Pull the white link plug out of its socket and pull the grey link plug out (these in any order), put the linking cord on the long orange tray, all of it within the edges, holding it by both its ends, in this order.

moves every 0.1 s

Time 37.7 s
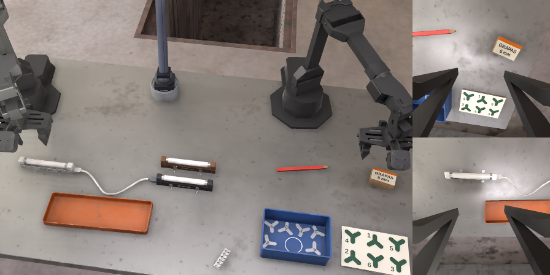C552 R387752441499600502600501500066 L621763440499600503600501500066

R501493499498500499466 L501493498498500499466
R501494500498501499500 L497493498498502499500
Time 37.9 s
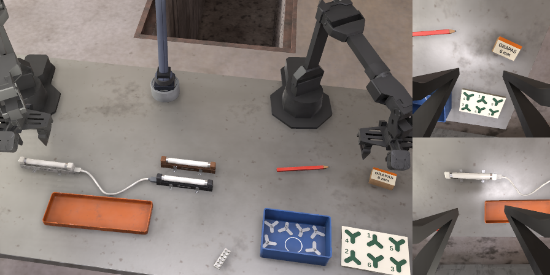C552 R387752441499600502600501500066 L621763440499600503600501500058

R502496501498504499500 L492493499497504499500
R504497502498508500500 L482493499497509500500
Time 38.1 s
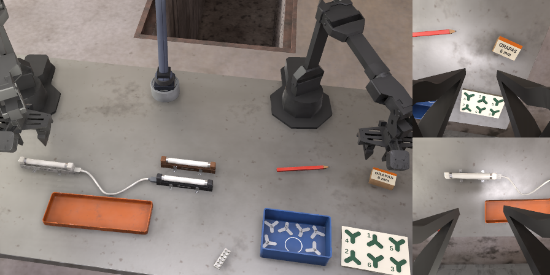C552 R387752441499600502600501497059 L620764440499600503600501498040

R506499503498512500500 L471493501497514500500
R509500504498515500500 L457492502496517500500
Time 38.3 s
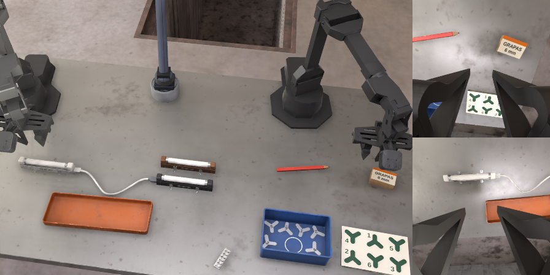C552 R387753442499600501599501490041 L616764440499600503600501491032

R512502505498516500500 L446492503496518500500
R513505506498517500500 L436492502496518500500
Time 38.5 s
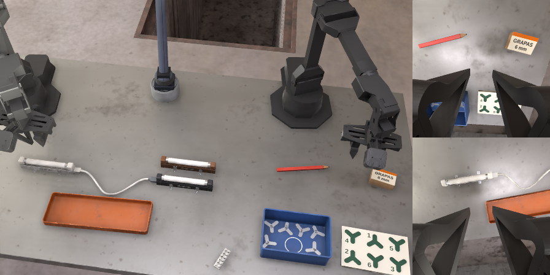C552 R389754442499600501598501480032 L608764441499600502598502482032

R514508506498517500500 L431492501496519500500
R514510506498517500500 L428493502497519500500
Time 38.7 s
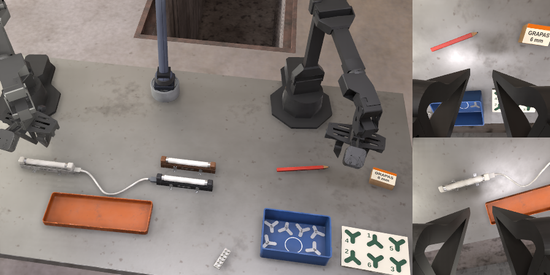C552 R391755443499600501595502470032 L597764441499600501596501472032

R514510505498518500500 L427494503497519501500
R515510505499518501500 L427494502497519501500
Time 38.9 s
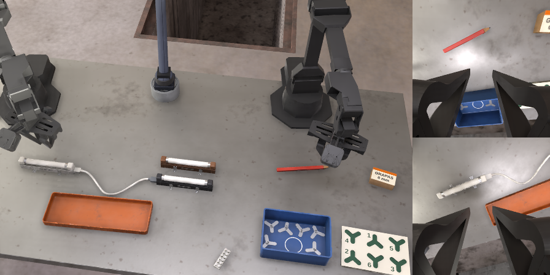C552 R393757444499600500592501460032 L586764441499600502592502462032

R515510506499518501500 L428495500496519501500
R515510506499517501500 L428496498496519501500
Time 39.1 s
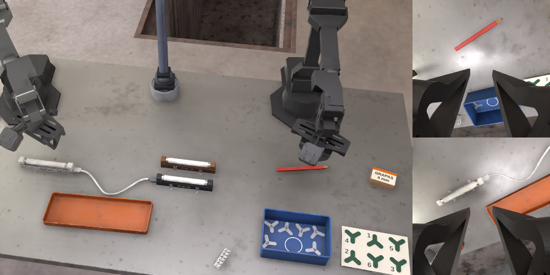C552 R395759445498600501587502450032 L575764441499600501588502452032

R514511506498517500500 L428497498496519501500
R513512506498517500500 L426498497497519502500
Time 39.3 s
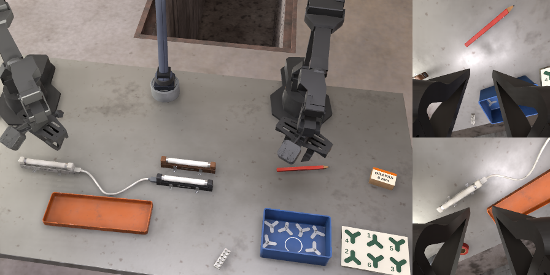C552 R397761446497600500581502442032 L564765441499600500582501443032

R512513506498518500500 L423496498497519502500
R512513506498518500500 L421496498497519502500
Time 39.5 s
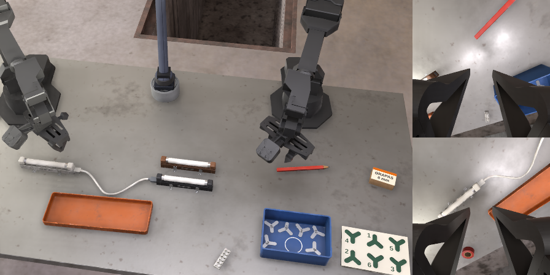C552 R399763447497600500575502434032 L552765441498600500576502435032

R511513506499518500500 L421496499497519502500
R510513506499517500500 L423496500497520502500
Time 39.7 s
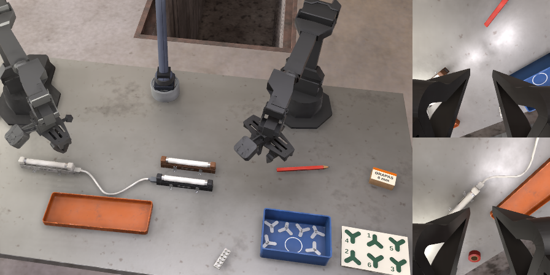C552 R400766448497600500567502426032 L540766441498600500568501427032

R510514506499517500500 L426497500498520502500
R510514506498517500500 L427497500498520501500
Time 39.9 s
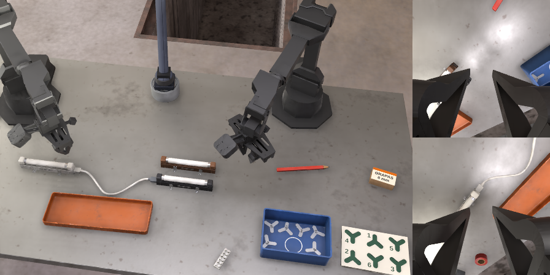C552 R401768449497600500559502420032 L529766441498600500560501420032

R510515505498518500500 L427498500498521502500
R509515504498518500500 L427498502498520502500
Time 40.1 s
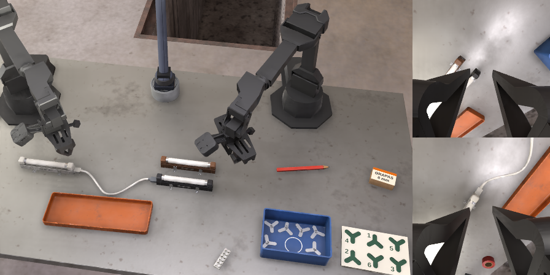C552 R403771450496600500551502414032 L518767442498600500551501414032

R508516503499518500500 L426498503498520502500
R507516503499517500500 L425499503498520502500
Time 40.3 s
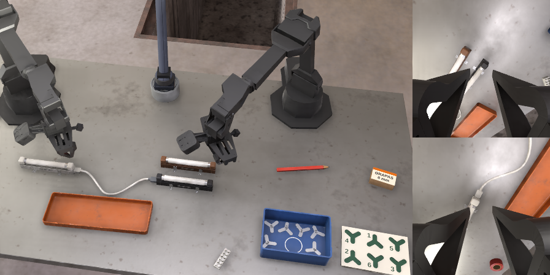C552 R404774450496600500541501409032 L508768442498600501542501409032

R506516503499517500500 L423500504498520503500
R506516504498517500500 L424503504497520503500
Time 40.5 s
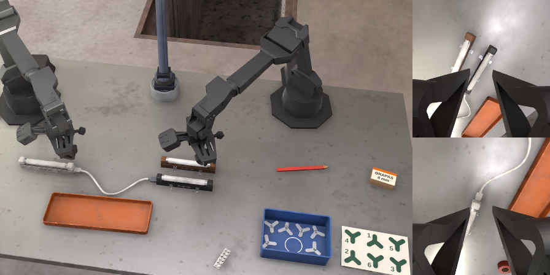C552 R404777451496600500532501405032 L496770442498600501532501405032

R506516503498518500500 L425506504497520503500
R505516502498518501500 L429508504498520503500
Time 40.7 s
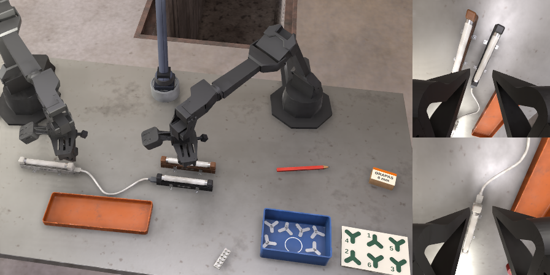C552 R405779451496600500522501402032 L485772443497600500522501402032

R504515502499518501500 L434509503498520503500
R503513501499517500500 L444510502498519503500
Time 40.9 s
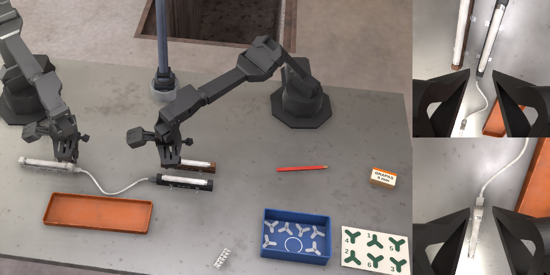C552 R405782451495600500511501401032 L475776443497600500511501401032

R502511502499517500500 L454511501498519503500
R502509501498516500500 L464511501498517503500
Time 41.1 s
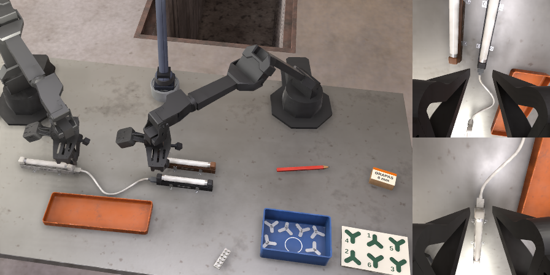C552 R405784451495600500501500400032 L469779444497600501500501400032

R502507501499515500500 L472511499498516504500
R502505501499511500500 L481510499498513503500
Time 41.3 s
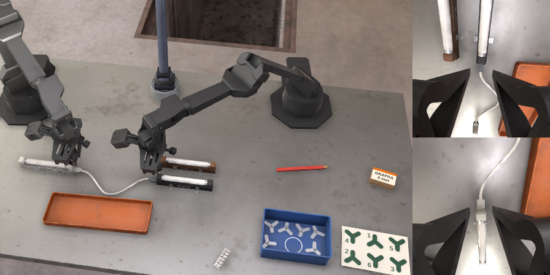C552 R405786452494600500493500400032 L465783444496600501492500400032

R502503500499508500500 L489508501499509503500
L493503501499506502500
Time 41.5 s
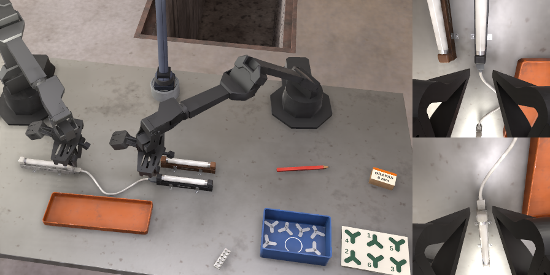C552 R405786452494600500488500401032 L464785443496600501488500401032

L495498502
hold
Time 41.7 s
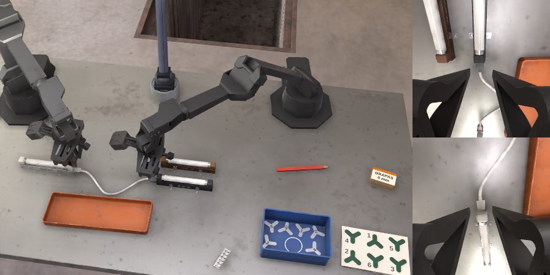C552 R405787452494600500487500401032 L464786443496600501486500401032

hold
R502499501 L496495502
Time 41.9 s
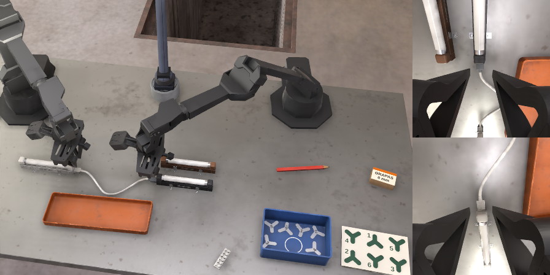C552 R405787452494600500487500401032 L464786443496600501486500401032

R502505501 L494500503498499502500
R502512501499499500500 L491507505498498502500
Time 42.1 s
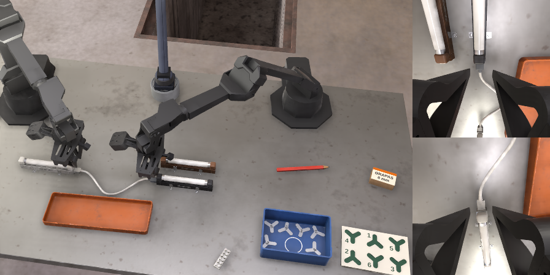C552 R405788452494600500487500401032 L464787443496600500487500401032

R502521501499498501500 L489515506497497502500
R502526501 L489519507497497502500
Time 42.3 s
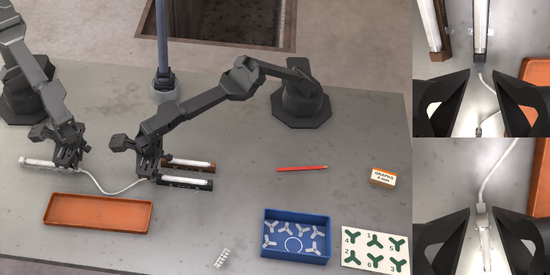C552 R405791452494600500488499401032 L462790444495600499489498401032

R502525501499497501500 L491520506497497502500
R502521501499497501500 L493516505497498503500
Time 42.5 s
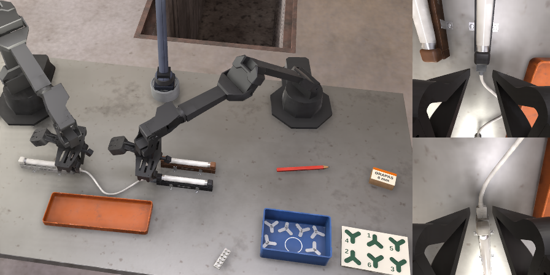C552 R406796452493600500489499401032 L461795445495600498490497400032

R502514501 L495510502497498503500
R502509501 L496503501
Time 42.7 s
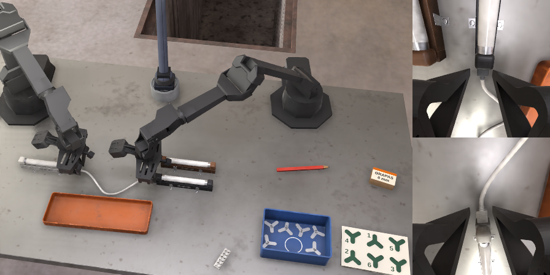C552 R406798452492600500490499400032 L461798445495600497491497400032

R502504501499498500500
hold
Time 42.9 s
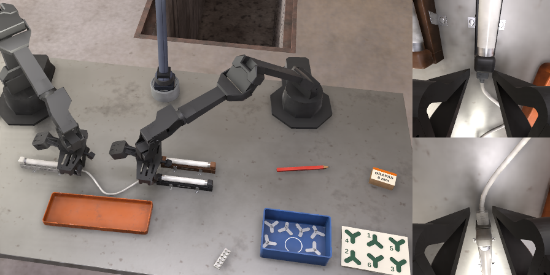C552 R406799452492600500491499400032 L461799445495600497492496400032

hold
hold
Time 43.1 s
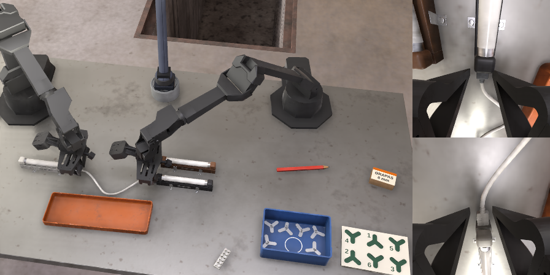C552 R406799452492600499491499400032 L461799445495600497492496400032

R501496498499499500490 L493487499498500503490
R501495496499499499468 L491487498498500503468
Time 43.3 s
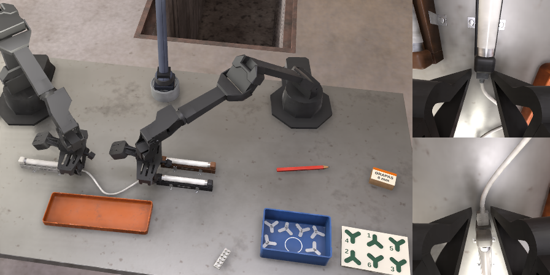C552 R406799452492600499491499400022 L461799445495600497492496400023

hold
hold
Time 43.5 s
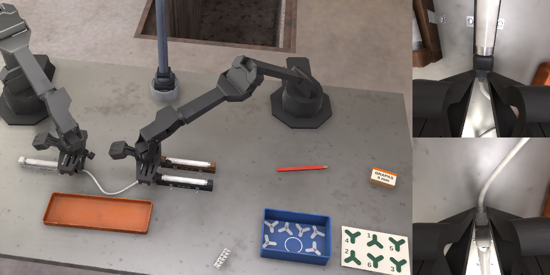C552 R405799452492600499492499400015 L461799445495600496492496400015

hold
R503494497 L490488500
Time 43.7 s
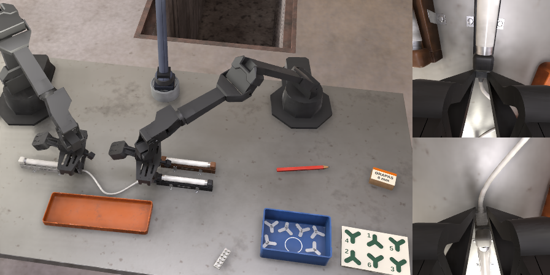C552 R405799452492600499492499400015 L461799445495600497492496400015

R507493497499499499500 L484486505498502504500
R512491498499498498500 L477485512498503505500
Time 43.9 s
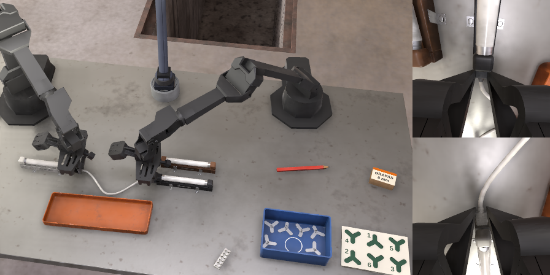C552 R405799452492600500492499400015 L461799445496600497492497400015

R516490499499497497500 L471483517498505506500
R519490499 L466480523498506507500
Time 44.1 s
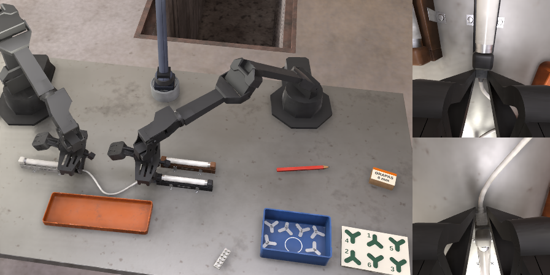C552 R405799452491600500492500400015 L460799445496600497492497400015

R522489499498497496500 L463479527498507508500
R525489500497496495500 L464478530498508508500
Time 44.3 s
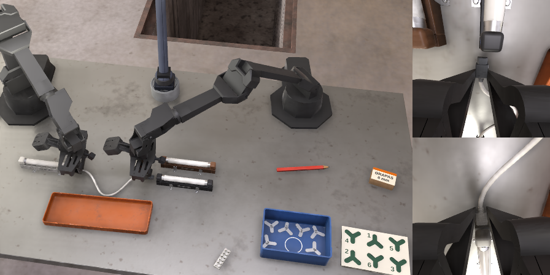C552 R405799452491600501492500400015 L455798449492600496489496401015

R528487501 L476482522
R530486501497495494500 L489486507
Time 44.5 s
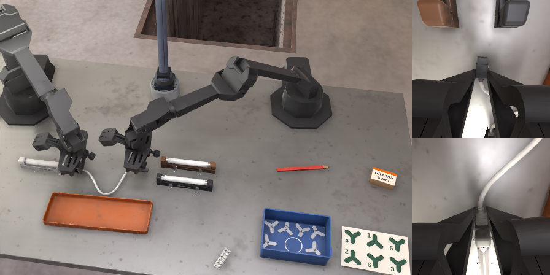C552 R406799452491600501493500400015 L452797453491600497485496401015

R532486501496495493500 L500485493499501505500
R532487501496494493500 L507484486498500506500
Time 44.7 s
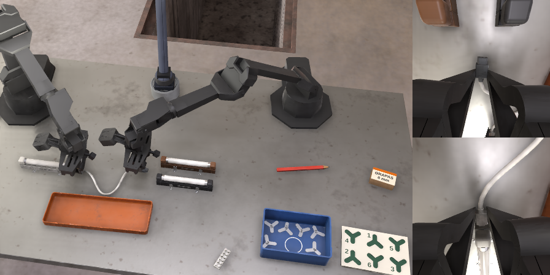C552 R406799452491600501493500400015 L452798453491600497485496401015

L509482485498500506500
hold
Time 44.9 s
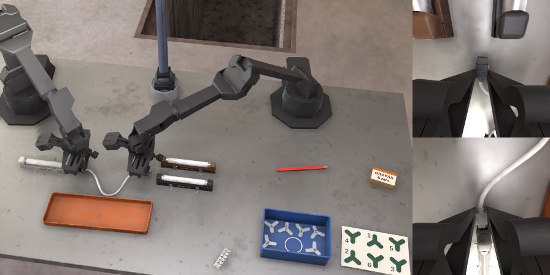C552 R410798453494600499496499400015 L455799451490600497485496401015

hold
hold
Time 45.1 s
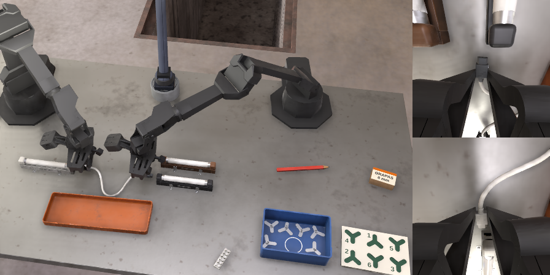C552 R412798454495600499497499400015 L455799450490599497486496401015

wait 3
R506484495498498498500 L495474497498501506500
R505476494498497498500 L496471495497502507500
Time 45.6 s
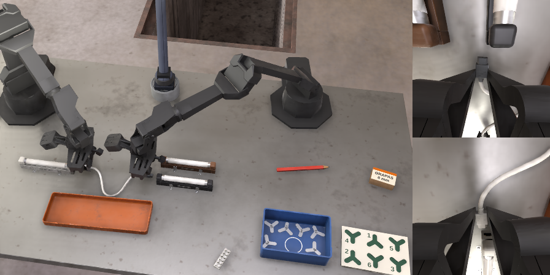C552 R412798454494600499498499400015 L455799450490599497486496401015

R502463490497496498500 L496458492496502509500
R498452483496495498500 L496443486496503510500
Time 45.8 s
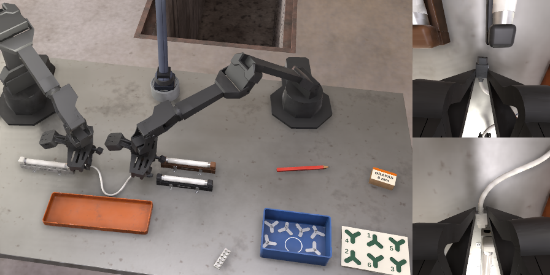C552 R412796454493600500500500400015 L455798450488599497484495401015

R492451469497495498500 L495438475496503511500
R486457457497495499500 L494440462496504512500
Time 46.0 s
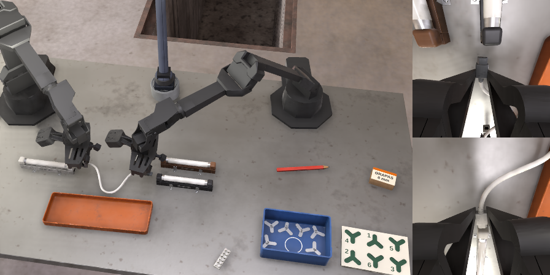C552 R411790451493600500504500400015 L455793448486599497482494402015

R481469448498496499500 L493448449495503513500
R478481444498496499500 L494465441495503513500
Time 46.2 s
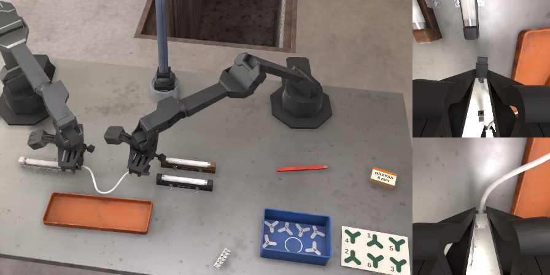C552 R408785444493600499506500400015 L454785441479598495480490402015

R477494443498496500500 L496484440494503513500
R477501443498495500500 L494493442493504515500
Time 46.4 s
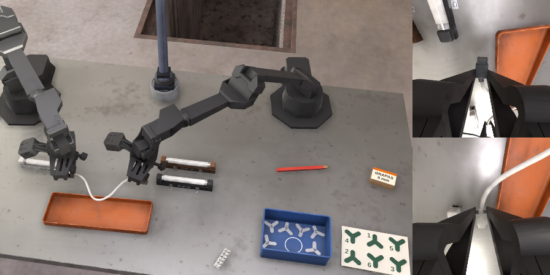C552 R404784436493600500509500400015 L454784432475596493479488403015

R482507449497495499500 L494498451492504515500
R487510458497495499500 L495503461494504513500
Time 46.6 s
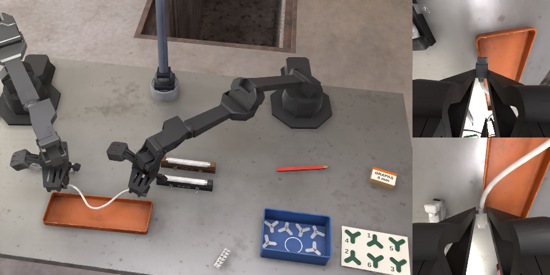C552 R401786428492600499512500401015 L454786424468594491478483404015

R493511472498496499500 L495500474495503511500
R497509485498496500500 L496500485
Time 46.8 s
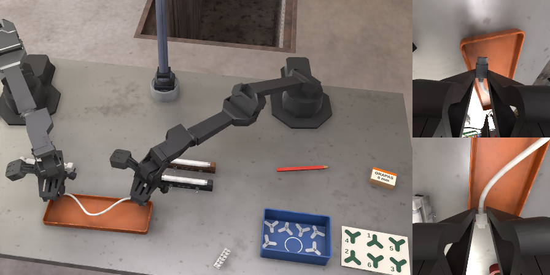C552 R399789424492600499514500401015 L454788419464593490477480405015

R499504492 L496494492498501505500
hold
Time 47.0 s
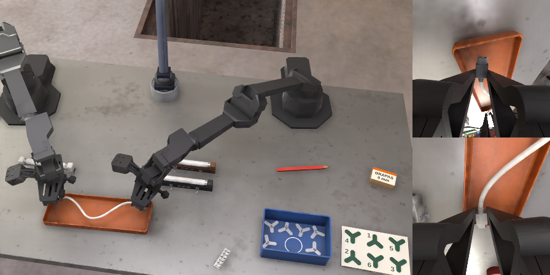C552 R398791423492600499516500401015 L454790417462592489477479405015

L497488498
R500496497499500499500
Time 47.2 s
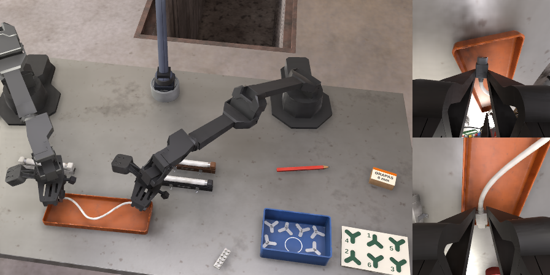C552 R398791422492600499516500401015 L454791418462592490477480405015

hold
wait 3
R500496498 L496486498
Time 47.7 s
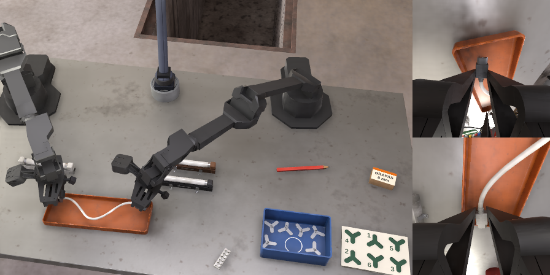C552 R398791422492600499516500401015 L454791418462592490477480405015

R500500501 L495488502499500503500
R501506504499501499500 L493492507499500502500
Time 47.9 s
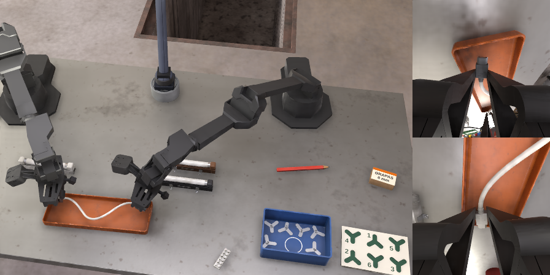C552 R398792423492600499516500401015 L454792418462592490477480405015

R501511505 L493499508500500501500
R502512505 L491497508
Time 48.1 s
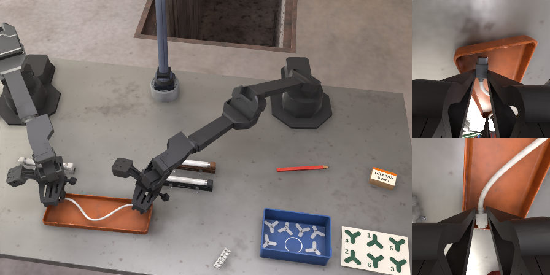C552 R398794424493600499515500401015 L454795419463593491477482404015

R502510503500501499500 L492493506498500502500
R502507502 L494493505498500502500
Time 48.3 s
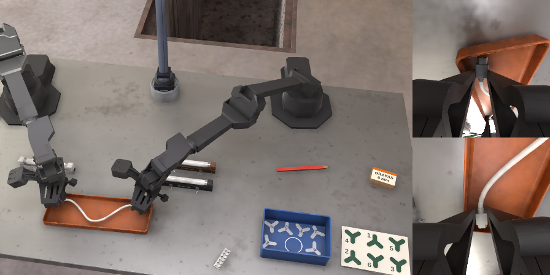C552 R398796424493600499515500401015 L453798420464593492477482404015

R502503500 L495485502
hold
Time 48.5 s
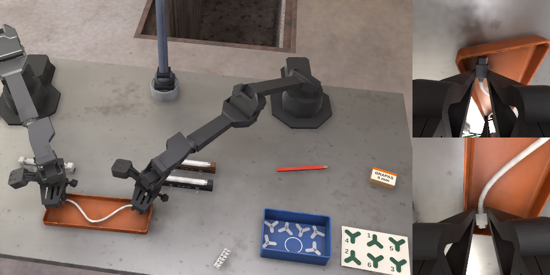C552 R398797424493600500515501401015 L453798420464593491477482404015

L495484502499501502500
hold
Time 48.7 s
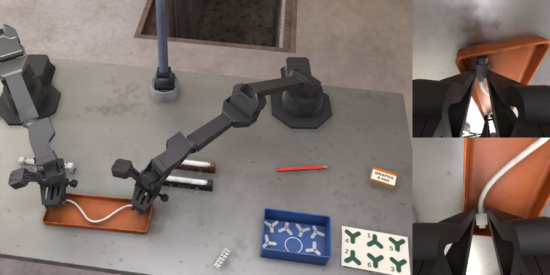C552 R398798424493600500515501401015 L454798420464593491477482404015

hold
hold
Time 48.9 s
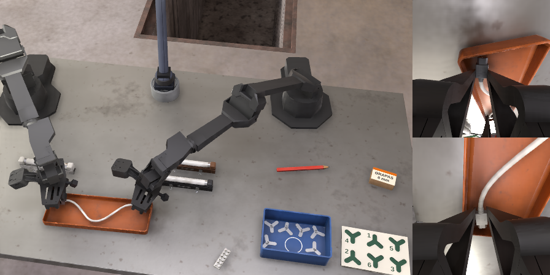C552 R398798424493600500515501401015 L454798420464593492477483404015

L494486500498500503510
L494486500498500503506
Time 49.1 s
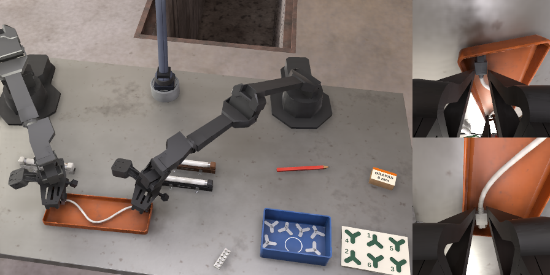C552 R398798424493600500515501401015 L454798420464593492477483404023

R501497499499500499510
R501497499499500499506
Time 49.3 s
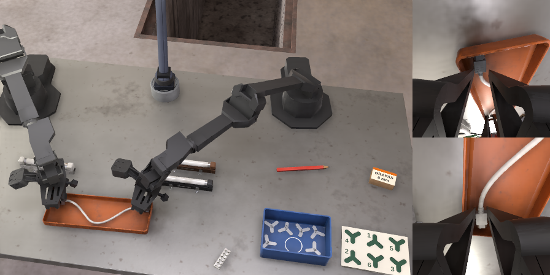C552 R398798424493600500515501401020 L454798420464593492477482404021

hold
R501496499
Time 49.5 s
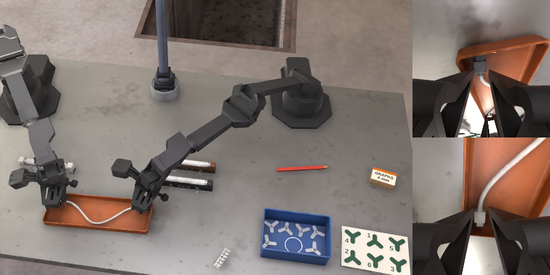C552 R398798424493600500515501401021 L454798420464593492477482404021

L495485501
R502488498498500499500 L494477501498500503500
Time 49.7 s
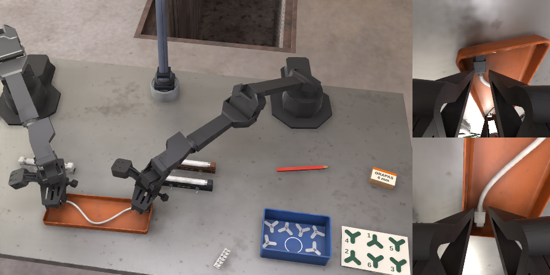C552 R398798424493600500515501401021 L454798420464593492477482404021

R503475496497500498500 L492465500497500504500
R501459500497499498500 L496450502
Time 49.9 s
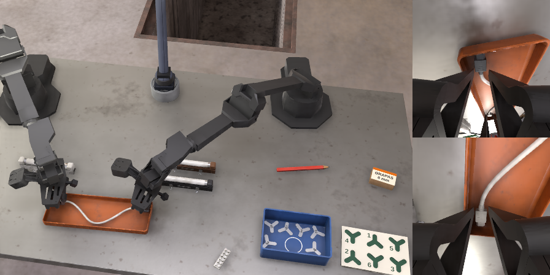C552 R398797425492600501514502401021 L454796420464593492477483404021

R499442506497499498524 L503436505498500503524
R496432514496498498500 L512427510
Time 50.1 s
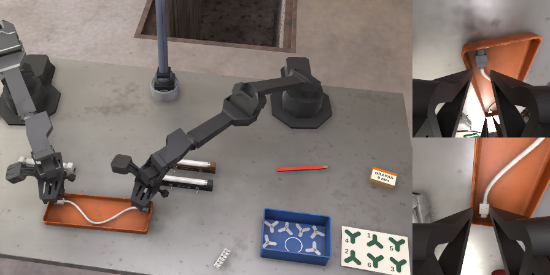C552 R397791427492600501515502401028 L455792421465593493477484404030

R492430524 L520419516497500504500
R491440528 L524427517
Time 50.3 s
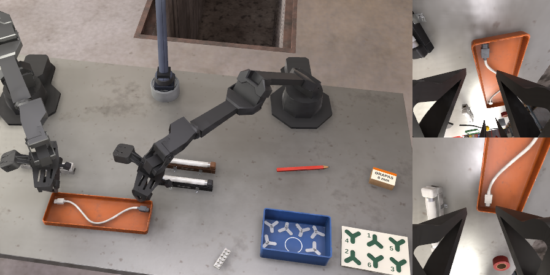C552 R395781430493600500515501401045 L458783424465593493477484404045

R490456528 L524442516
R493471520 L519457511
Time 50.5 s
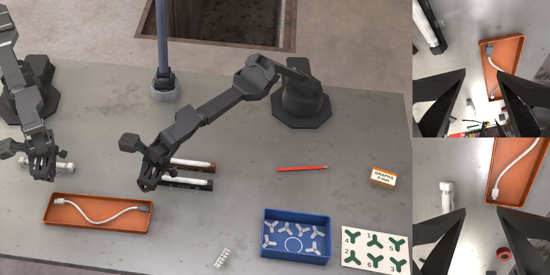C552 R394776434493600500515501401045 L461777427465593492477483404045

R496481512
L506474500497500504500
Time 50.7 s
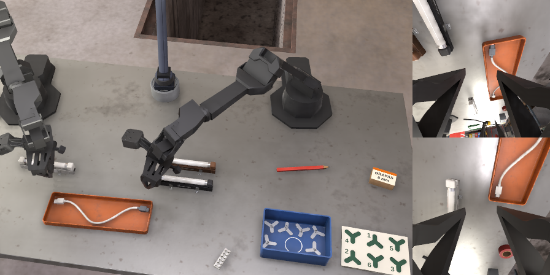C552 R393774436493600500515501401045 L463776429465593492477483404045

hold
hold
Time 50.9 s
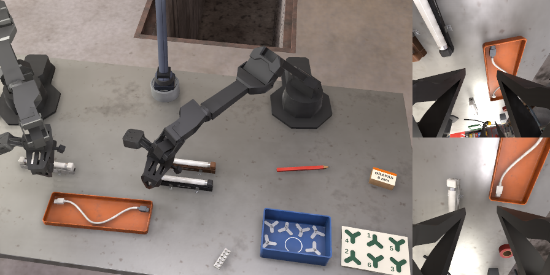C552 R393774436493600500515501401045 L463776429465593492476483404045

hold
hold
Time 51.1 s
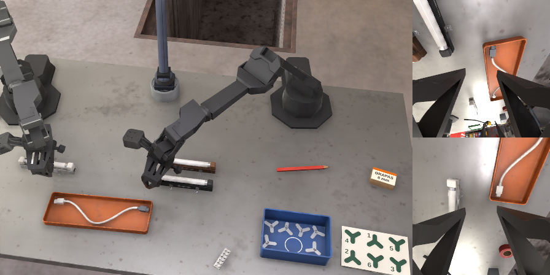C552 R393774436493600500516501401045 L463776429465593492476483404045

hold
hold
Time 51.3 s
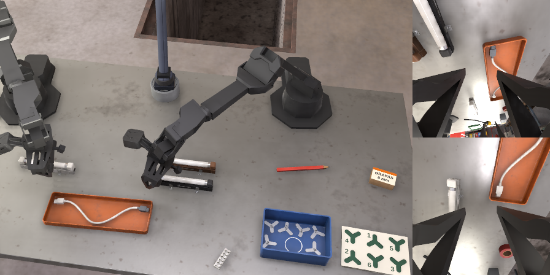C552 R393774436493600500516501401045 L463776429465593492476483404045

hold
hold
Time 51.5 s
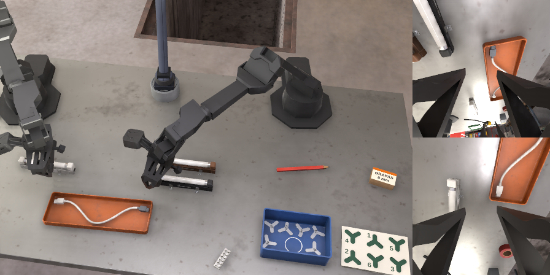C552 R393774436493600500516501401045 L463776429465593492476483404045

hold
hold
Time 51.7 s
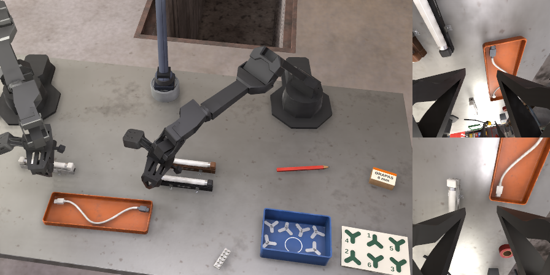C552 R393774436493600500516501401045 L463776429465593492476483404045

done
